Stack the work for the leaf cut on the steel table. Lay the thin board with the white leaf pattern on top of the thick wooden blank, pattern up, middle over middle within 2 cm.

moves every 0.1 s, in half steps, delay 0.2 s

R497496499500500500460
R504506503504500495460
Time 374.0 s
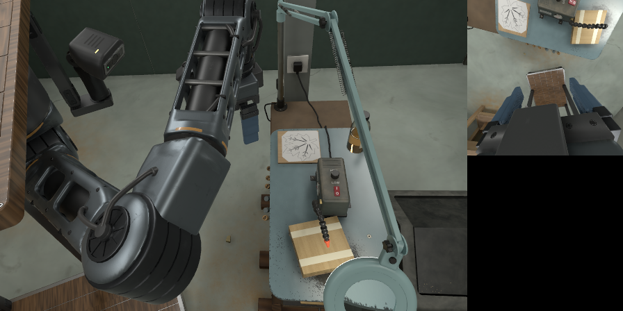C551 R492629376500600501536501407094e468589291

R510520506511502492460
R523542513521504484500
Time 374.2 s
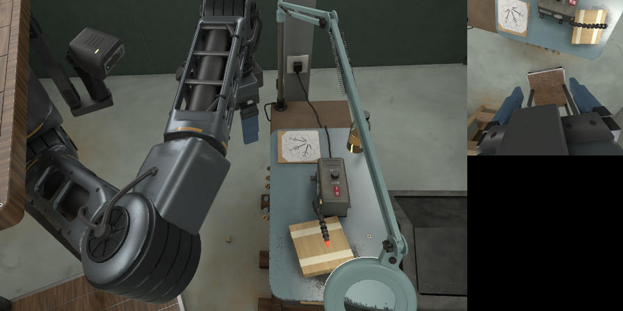C551 R492630376501600502536501407094e468590290

R536562519531506474500
R545574523538508470460
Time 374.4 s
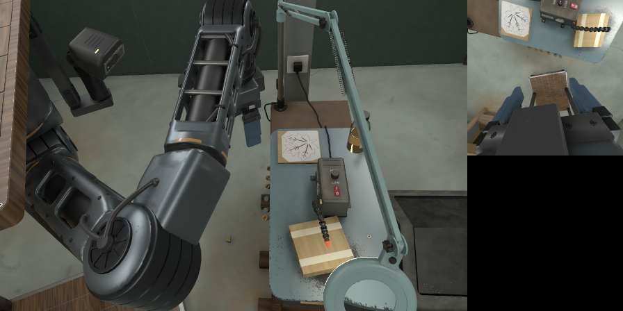C551 R495634377506599509535506406085e468595287

R548574529544510469460e472622454
R545568532546510468463
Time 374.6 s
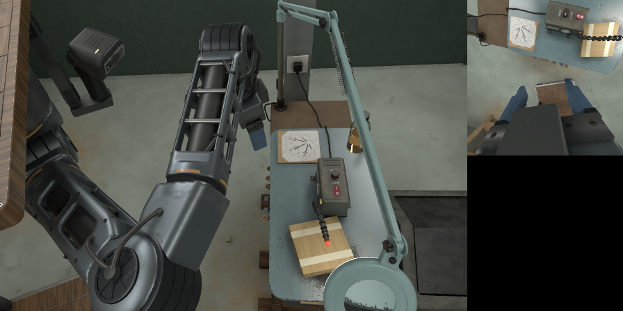C551 R501645381520594526532519407062e466606282

R542560534547510470500
R540552540546510472500
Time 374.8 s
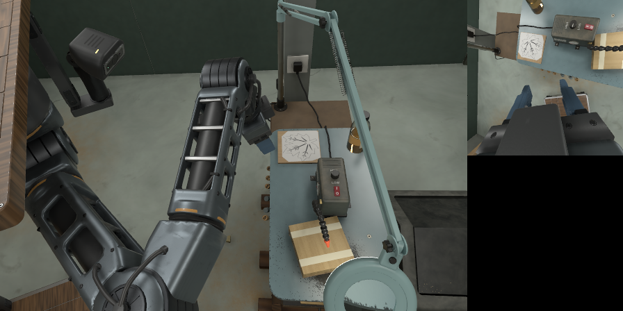C551 R505650383529588537532528409049e463620278

R537546543547512474500
R535538547551514477500
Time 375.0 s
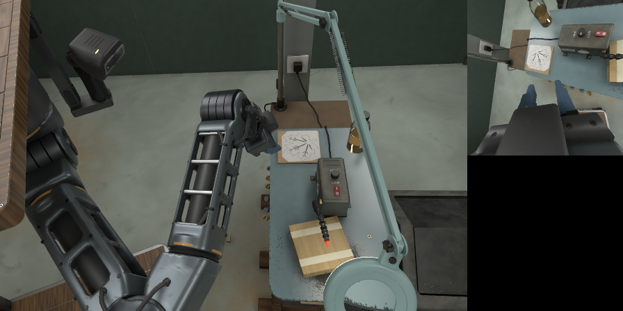C551 R510656388539577550532540414031e459636276

R532528551553518480500
R530520554550524487500
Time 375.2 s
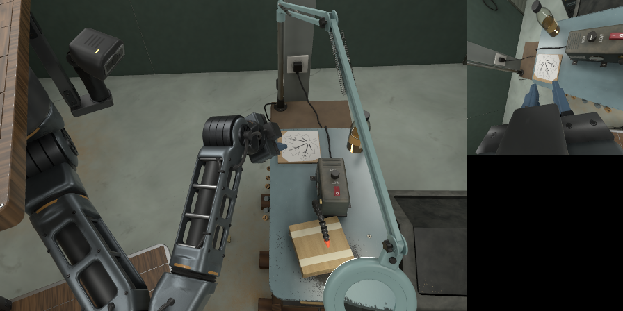C551 R514661393547563561532553421030e454653278

R524512556549528494500
R518508554546532500500
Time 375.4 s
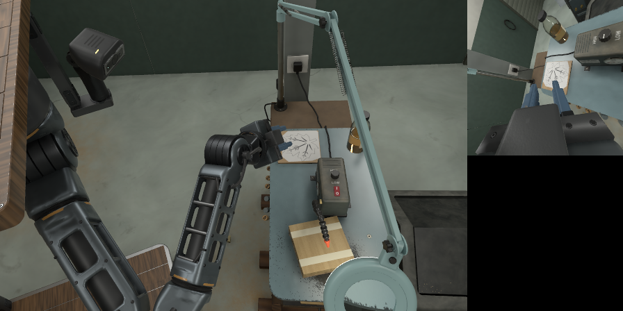C551 R518663400557545568527568432030e449670284

R514508547540538506500e466622610
R510508540534542511500e472604616
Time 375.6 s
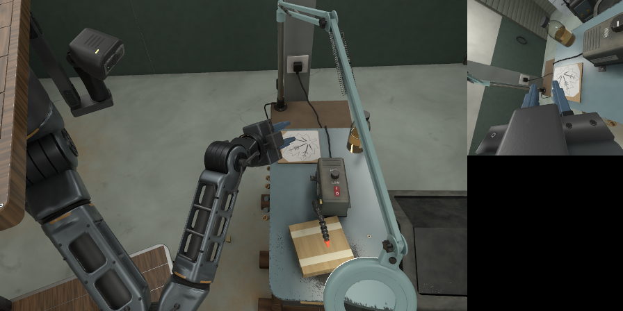C551 R520664405565535567518579442030e445685294

R509510534530542513500e472590620
R506514528527544515500e472576620
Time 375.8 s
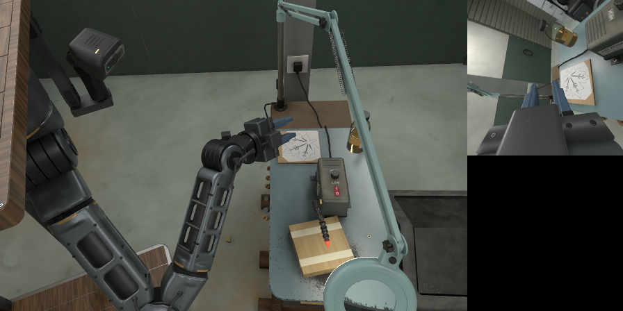C551 R521665408572531562509585448030e442696306

R506520524525546516500e475560616
R505524518523548517500e481544606
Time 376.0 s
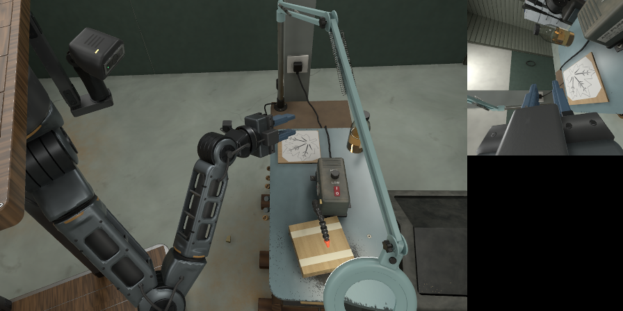C551 R522668412581530551493591459030e439705319

R503528514519552519500e491530596
R502532512517554518500e503516585
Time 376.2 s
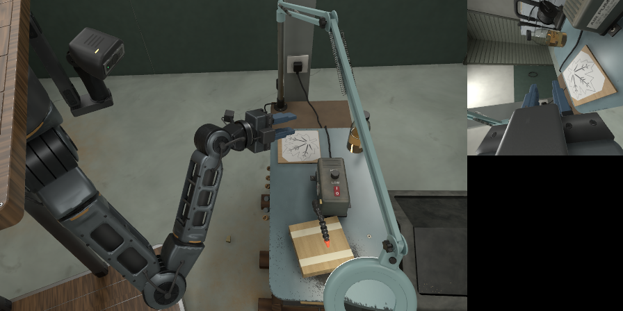C551 R523670413585531542483593466030e437710330

R501536511516554516500e516506571
R501536506515550515500e524498556
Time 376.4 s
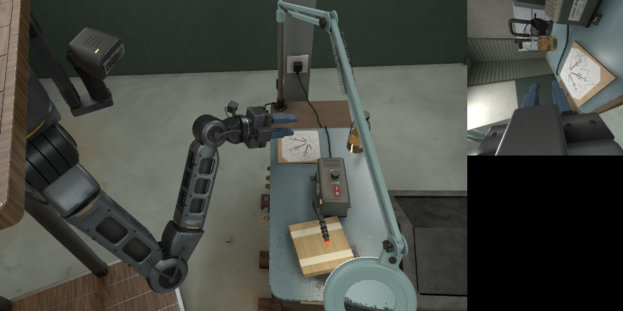C551 R524674414590535527470593477030e437711339

R502532504512544514500e529492545
R501526502508534511500e525490534
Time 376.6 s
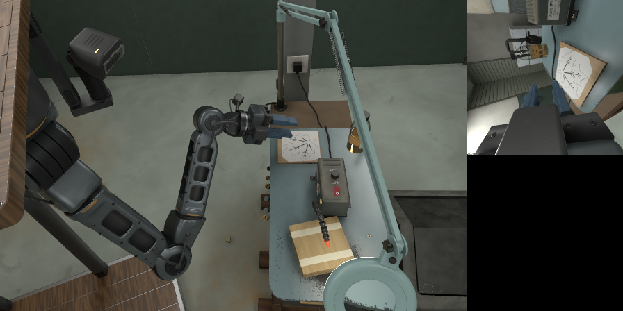C551 R524679415591541509460591492030e439711346

R499518503507524508500
R500508500503512505500
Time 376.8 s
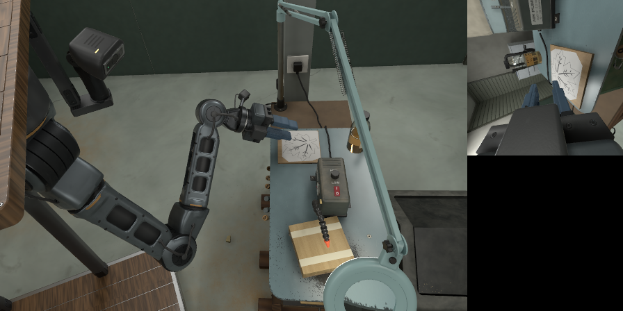C551 R524682416590544502456590498030e442710350

R499500498501504502500
hold
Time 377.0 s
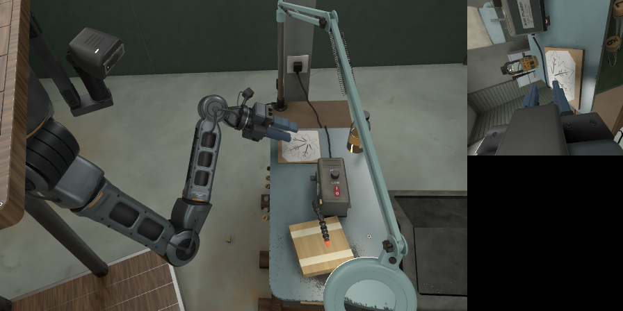C551 R525683416589546497454589501030e443710351

hold
hold
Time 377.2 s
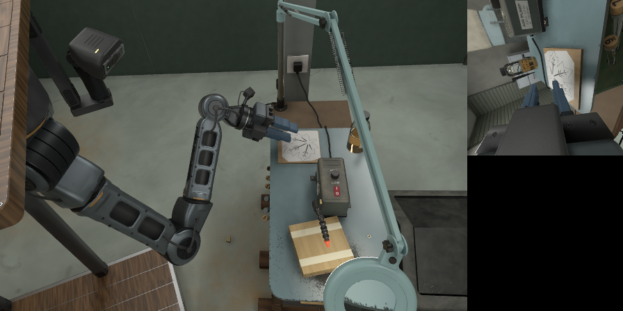C551 R525683416589546497455589502030e443710351

hold
hold
R497494499
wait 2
R499498498
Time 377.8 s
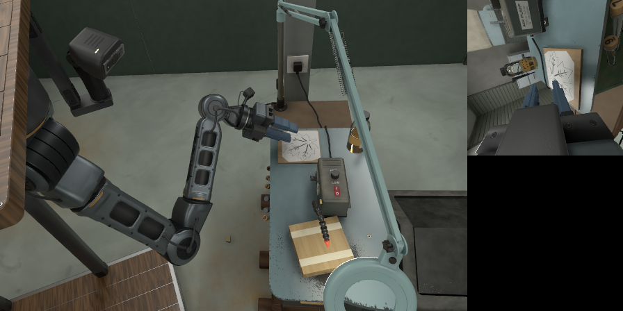C551 R524683416589545497455589502030e443710351

R498510496
R497522495
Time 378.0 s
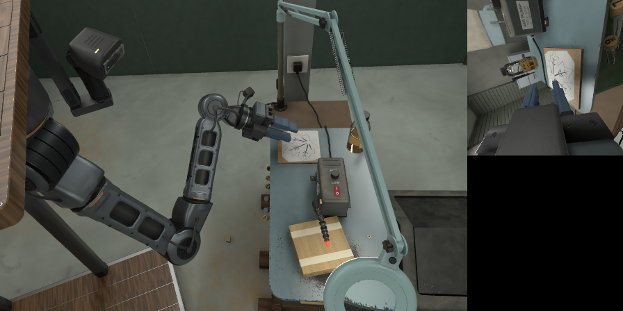C551 R524683416589545497455589502030e443710351

R495524496
R496520497
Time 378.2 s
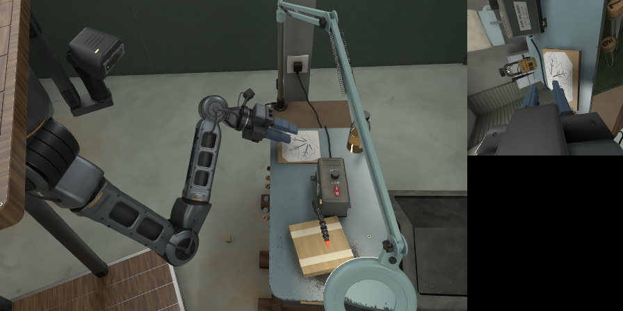C551 R524686415589546497455589502030e441711351

R497512499
R497506499
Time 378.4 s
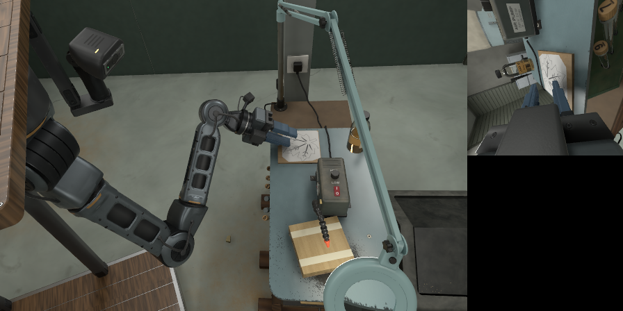C551 R524688415589546497455589502030e438712351

R499502498
hold
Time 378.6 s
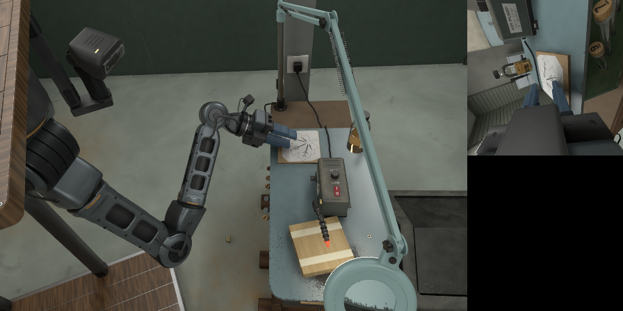C551 R524689415589545497455589502028e437713351

R500502500
hold
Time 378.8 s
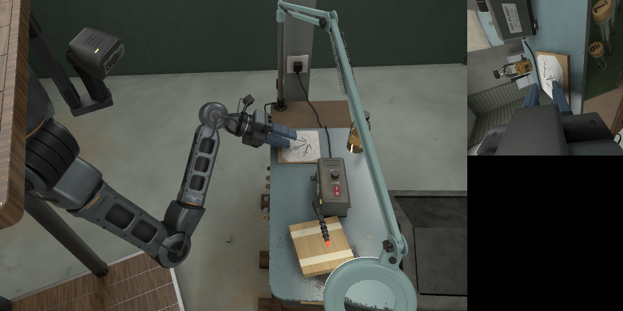C551 R524689415589545497455589502028e436713351

hold
R497504499
R491504500e499500498
R478504501
R462504502
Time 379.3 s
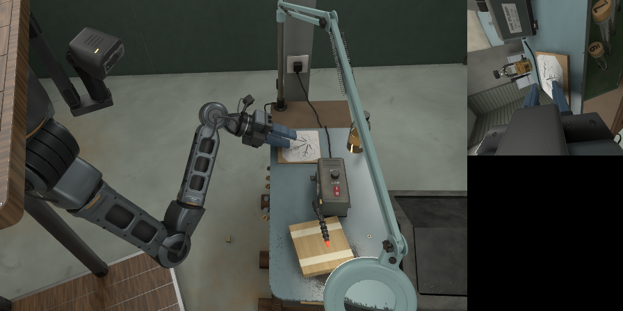C551 R524689415589545497455589502027e436713351

R459504504
R461502503
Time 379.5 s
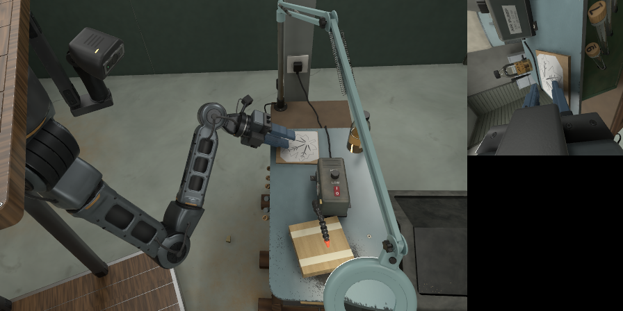C551 R521689415590545497456590502028e433714352

R462494502498504496500
R462484502497506490500e477508508
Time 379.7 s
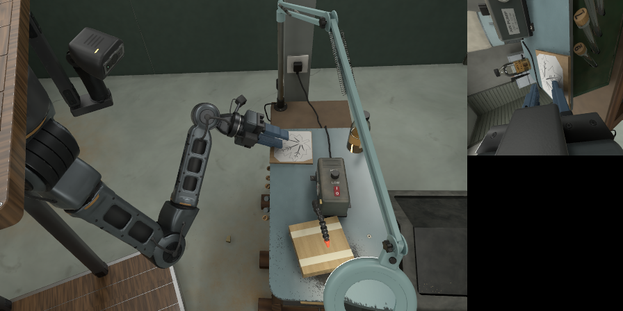C551 R516689415589545497455590502028e430716353

R449482503498508480500e446516514
R439486501497510474500e393526529
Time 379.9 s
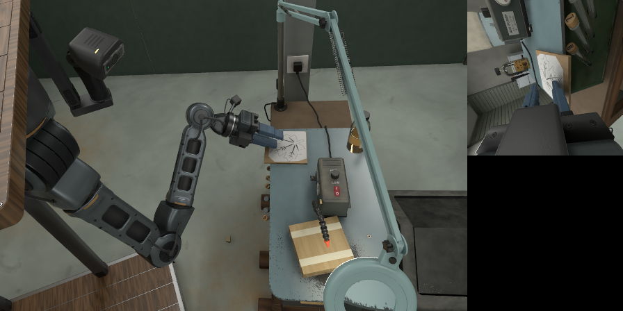C551 R513688416590543496458591502030e427717354

R447498504498510476500e351524557
R468506504499510478500e335510577
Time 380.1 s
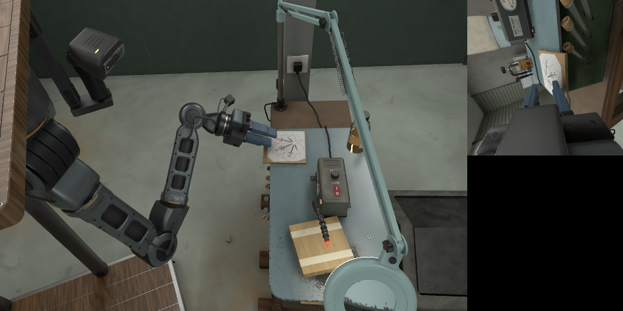C551 R507687416593535492465594503030e416719356

R477512504498508480500e347494575
R480518502496508480500e385486549
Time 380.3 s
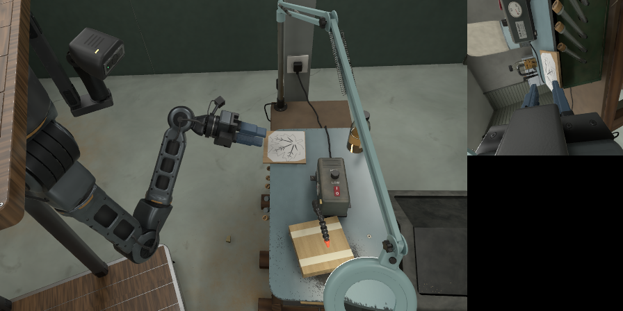C551 R503687416596527489473596504030e399721364

R489528501495510475500e423488522
R500532500495512473500
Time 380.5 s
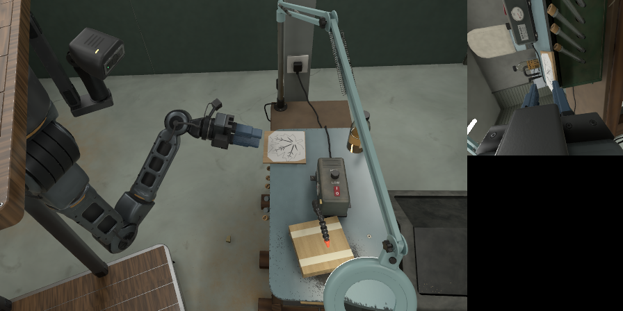C551 R501689416597520485480598504030e386719370

R513520500494510476500
R521506497497506481500
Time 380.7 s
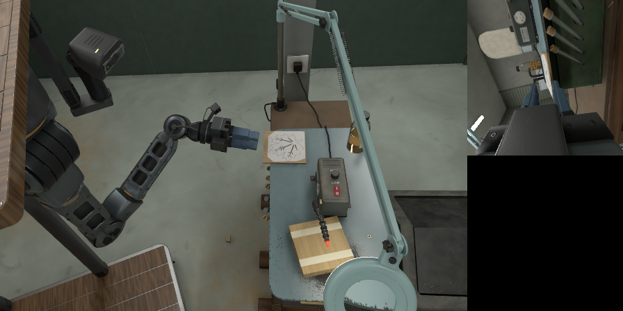C551 R500693417598511481489599502030e381719371

R520500496
R514498497
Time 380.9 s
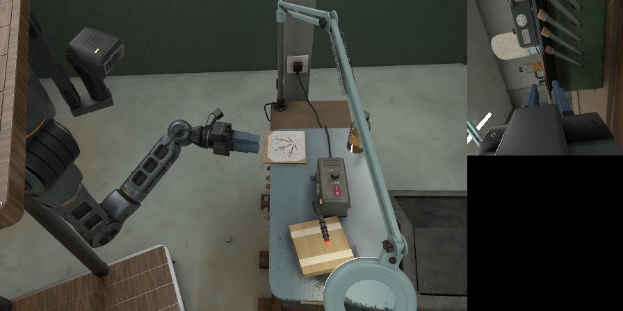C551 R503695417597501477499600500030e384719369

hold
hold
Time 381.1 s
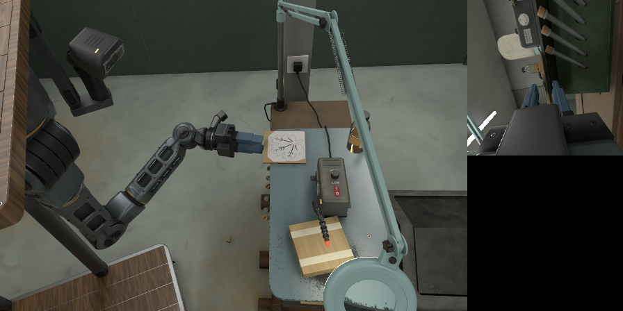C551 R504695417597500477500600500030e386720369

hold
R503496496500500500470
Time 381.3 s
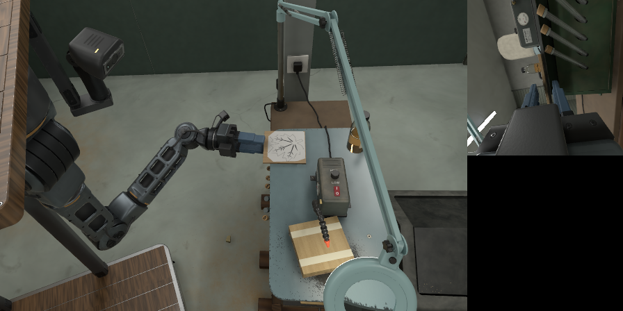C551 R505695417597500477500600500030e387720368

R505496497
hold
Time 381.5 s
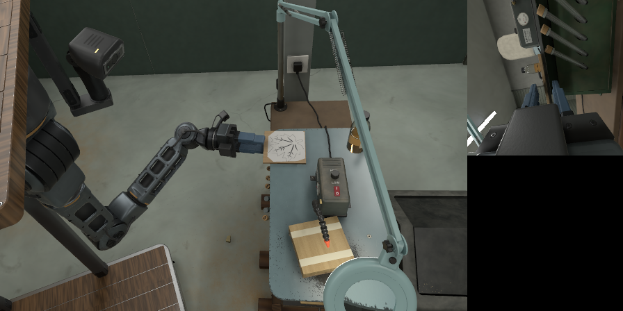C551 R505695416597500477500600500030e387720368

hold
hold
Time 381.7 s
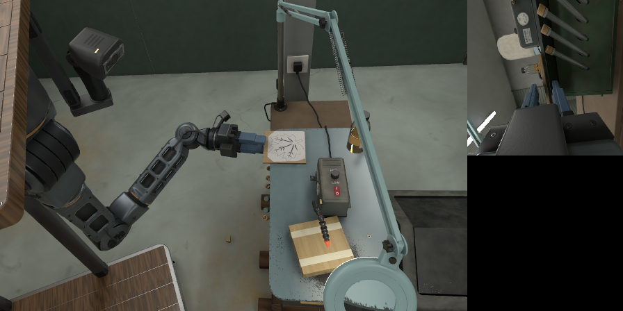C551 R506695416597500477500600500030e388720368

hold
hold
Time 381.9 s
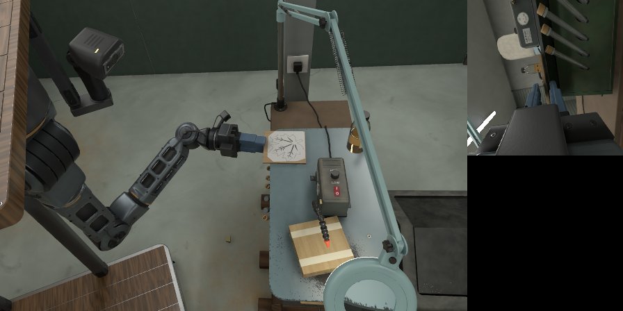C551 R506695416597500477500600500012e388720368

R499496498
R499486494
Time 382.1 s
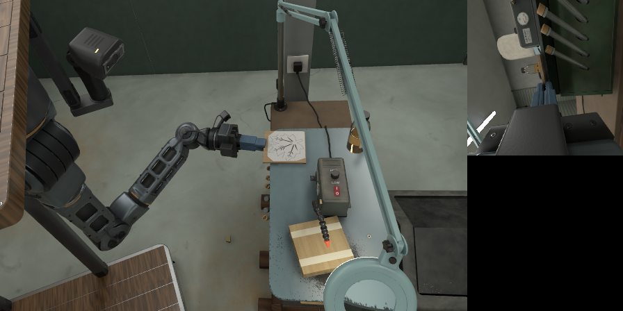C551 R506695416597500477500600500005e388720368

R499474485
R499458469
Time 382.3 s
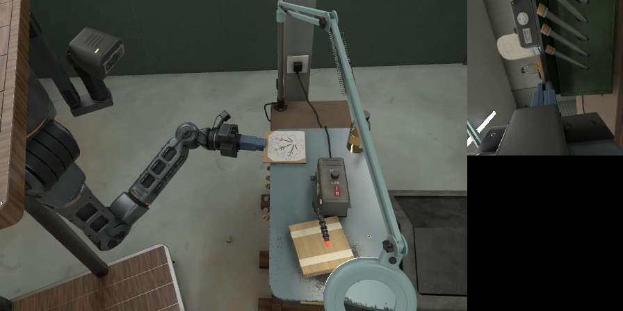C551 R506694416597500477500600500004e388720368

R498448451
R498458426
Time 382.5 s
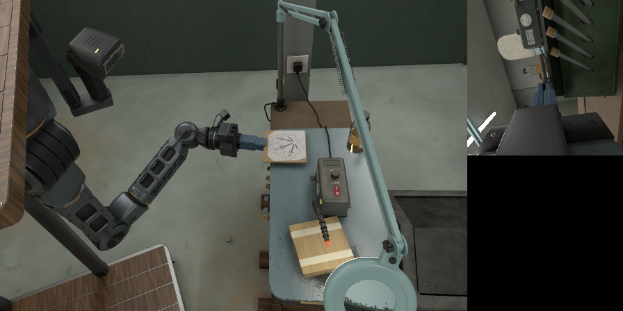C551 R506690413597500477500600500004e386720369

R496476404
R494490394500498500500
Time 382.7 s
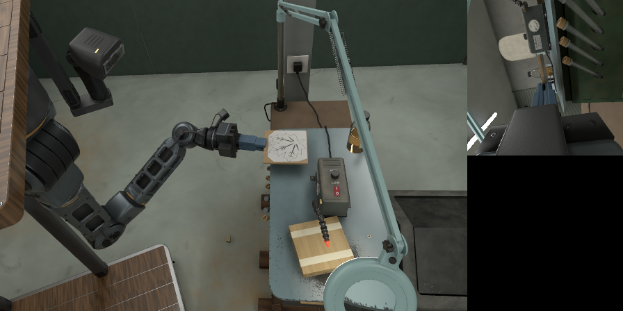C551 R506686406597500477500600500004e381719370

R493498392500492500500
R493498395500488500500
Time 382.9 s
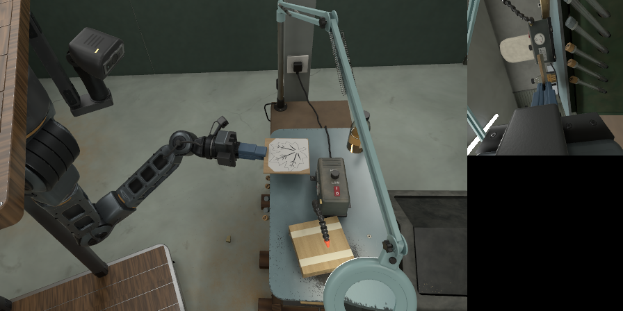C551 R505685391598501479499600500004e372717371

R493498395500486500500
R495498395502486499500
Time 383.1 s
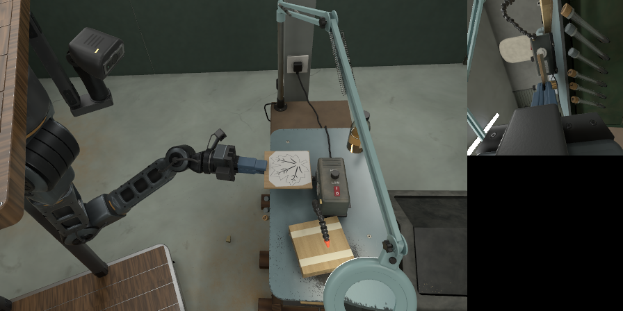C551 R504685383599500483500600500004e365715369

R494498398502486499500
R493498399500488500500
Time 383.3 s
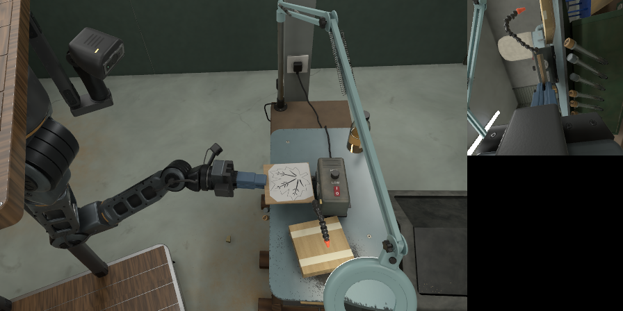C551 R504685372599500489500600500004e362715364

R493498399500488500500
R495498400502486499500
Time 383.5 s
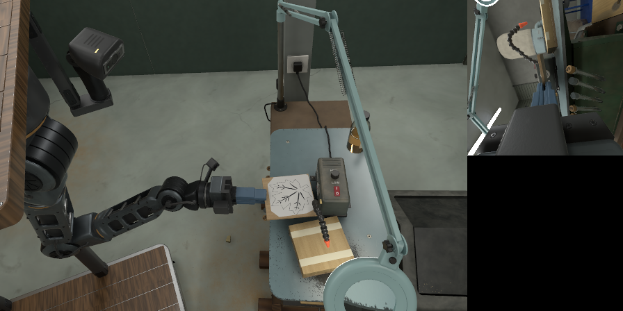C551 R503685362600500494500600500004e360714356

R497498399502486499500e490488412
R503496405499490498500e499490428
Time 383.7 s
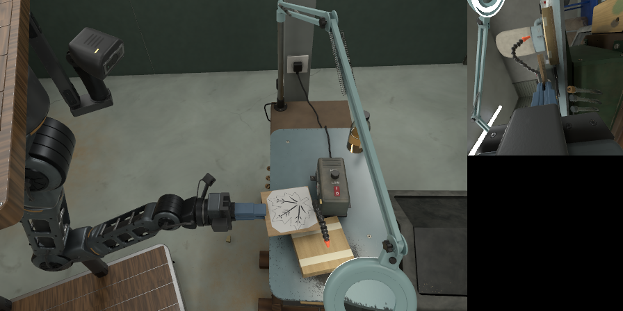C551 R503685351600500500500600500004e359713345

R512496418499496498500
R520496446
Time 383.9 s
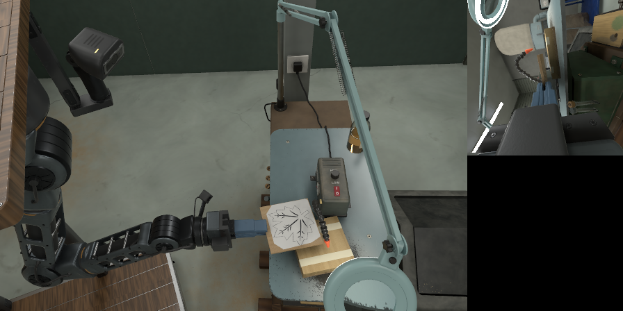C551 R503685341600499505501600500004e358712337

R524496473
R519498492
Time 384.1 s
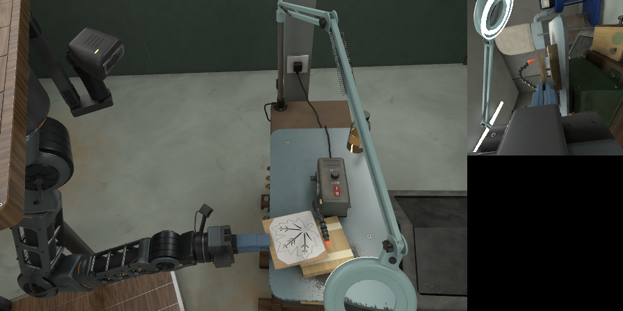C551 R505685335600499505501600500004e361712332

hold
hold
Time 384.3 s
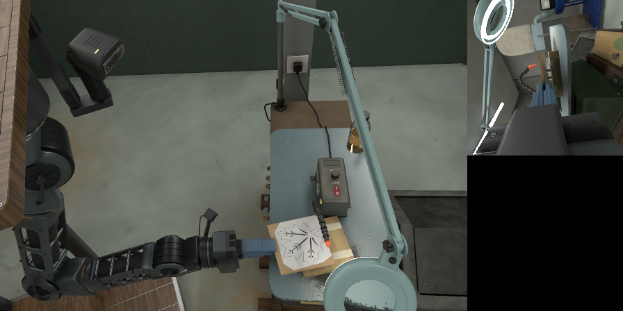C551 R508685334600499505501600500004e363713332

hold
hold
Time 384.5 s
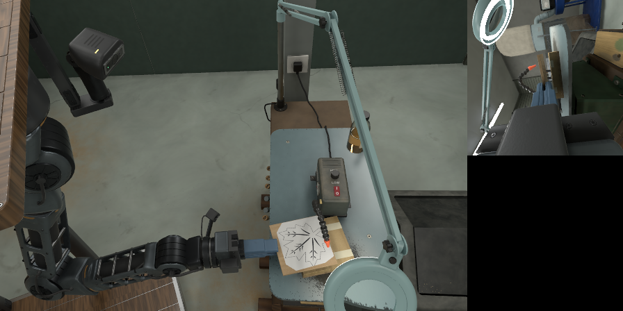C551 R508685334600499505501600500004e364713332

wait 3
R505498502
R513502502
R523504504501500502500
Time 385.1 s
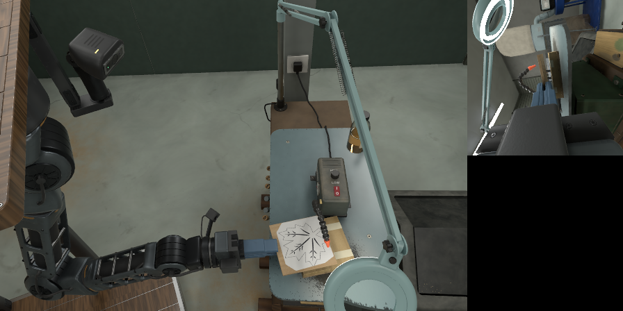C551 R508685334600499505501600500004e364713333

R527504503
R527502503
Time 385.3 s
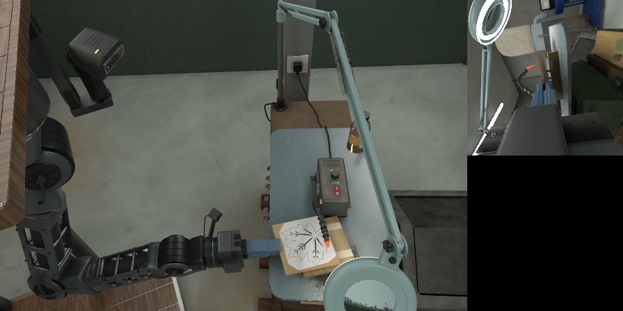C551 R511686334600500505500600500004e367714333

R520500503500502500500
R513500502
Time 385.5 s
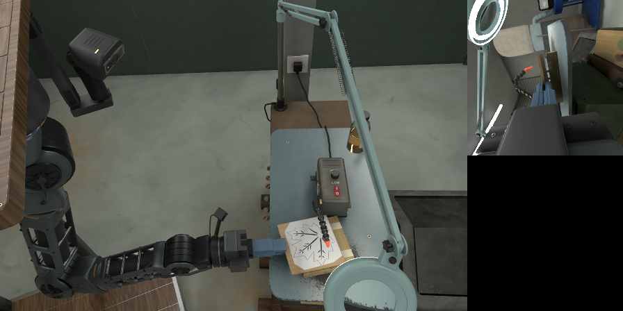C551 R514686335600500505500600500004e370716334

R507502501
R503504501
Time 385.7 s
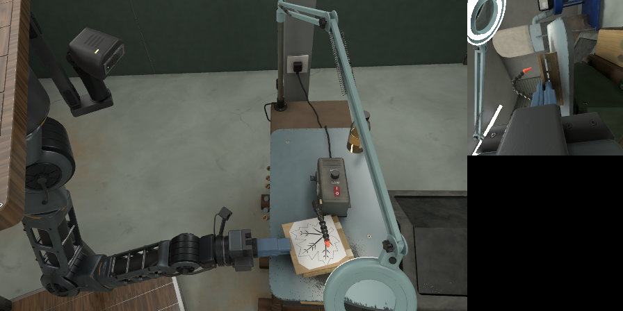C551 R516687335600500504500600500004e372717336

R498504501
R497502499
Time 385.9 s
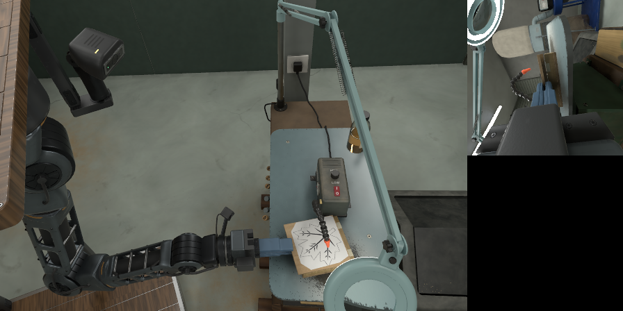C551 R516688335600500504500600500004e372717336

hold
hold
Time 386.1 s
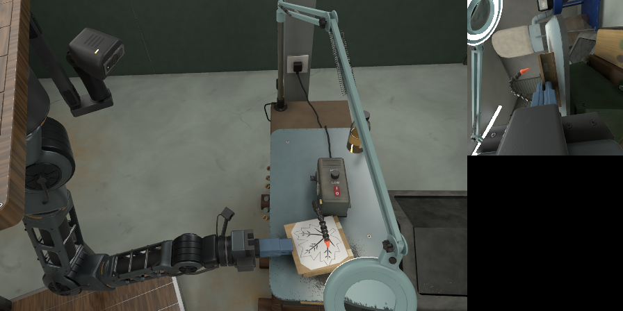C551 R516688335600500504500600501004e372717336

hold
R497496499498500501510
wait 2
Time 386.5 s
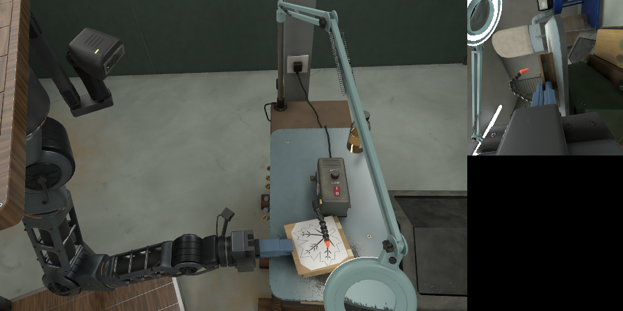C551 R516688335600500504500600501004e372716336

hold
hold
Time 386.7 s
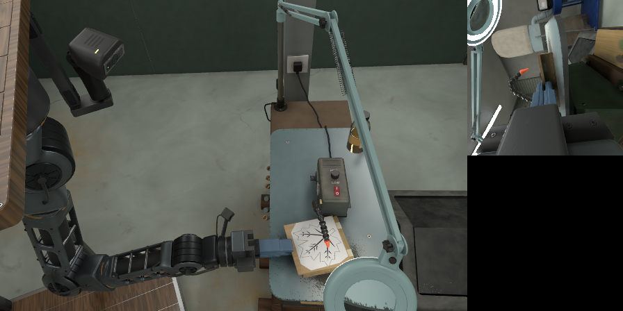C551 R516688335600501504499600500007e372716336

hold
R497496499
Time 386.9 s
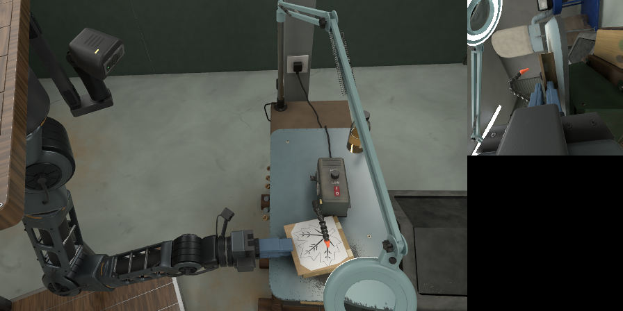C551 R516688335600501504499600500014e372716336

R490496499
R478494498
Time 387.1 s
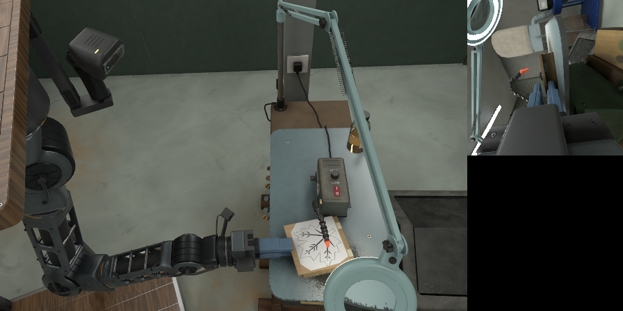C551 R516688335600501504499600500014e372716336

R465492499
R452490496
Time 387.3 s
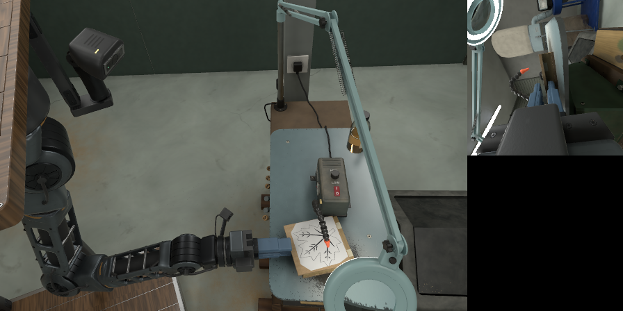C551 R513688335600501504499600500014e370716335

R442482498
R441478496
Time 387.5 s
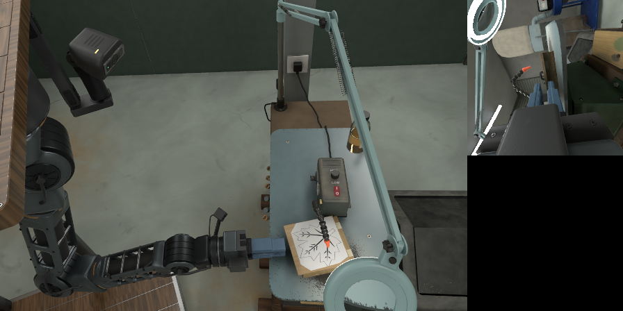C551 R508687335600501504499600500014e365714334

R451478497
R468484499
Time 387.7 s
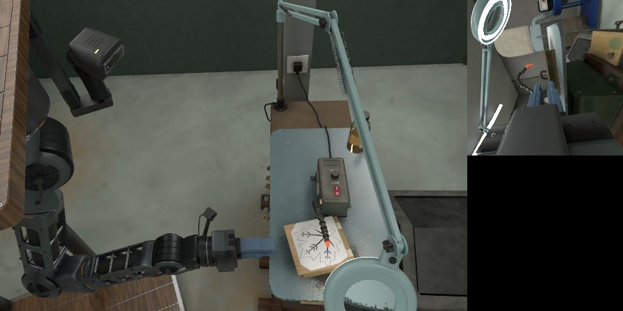C551 R503685335600501504499600500014e358711334

R486490499
hold
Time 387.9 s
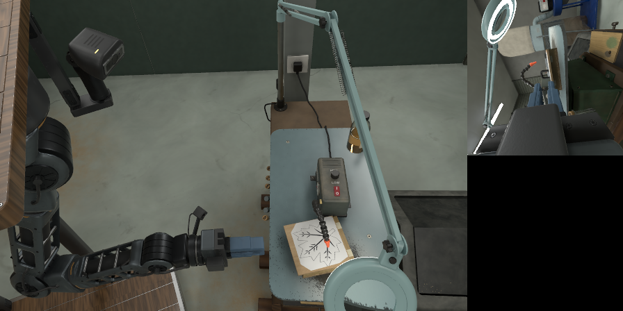C551 R499683335600501504499600500014e354710333

hold
hold
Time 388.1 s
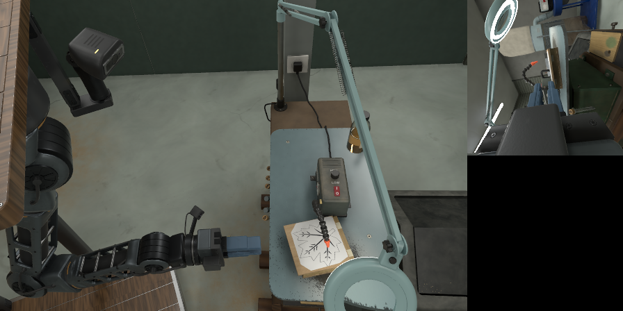C551 R499683335600501504499600500014e354709333

hold
hold
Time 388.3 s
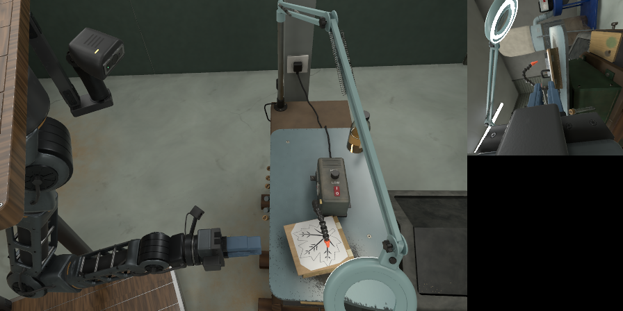C551 R499683335600501504499600500014e354709333

hold
hold
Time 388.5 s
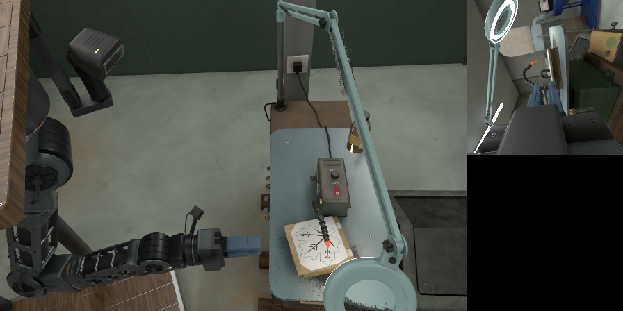C551 R499683335600501504499600500014e354709333

hold
hold
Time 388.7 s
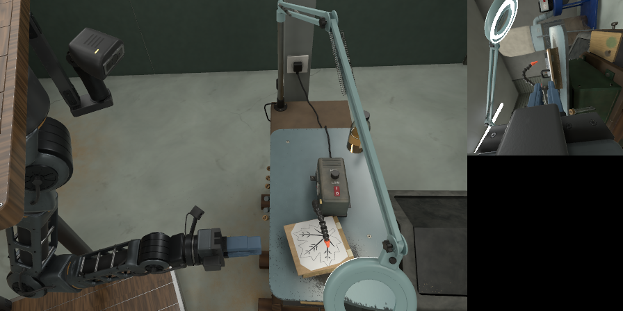C551 R499683335600501504499600500014e354709333

done
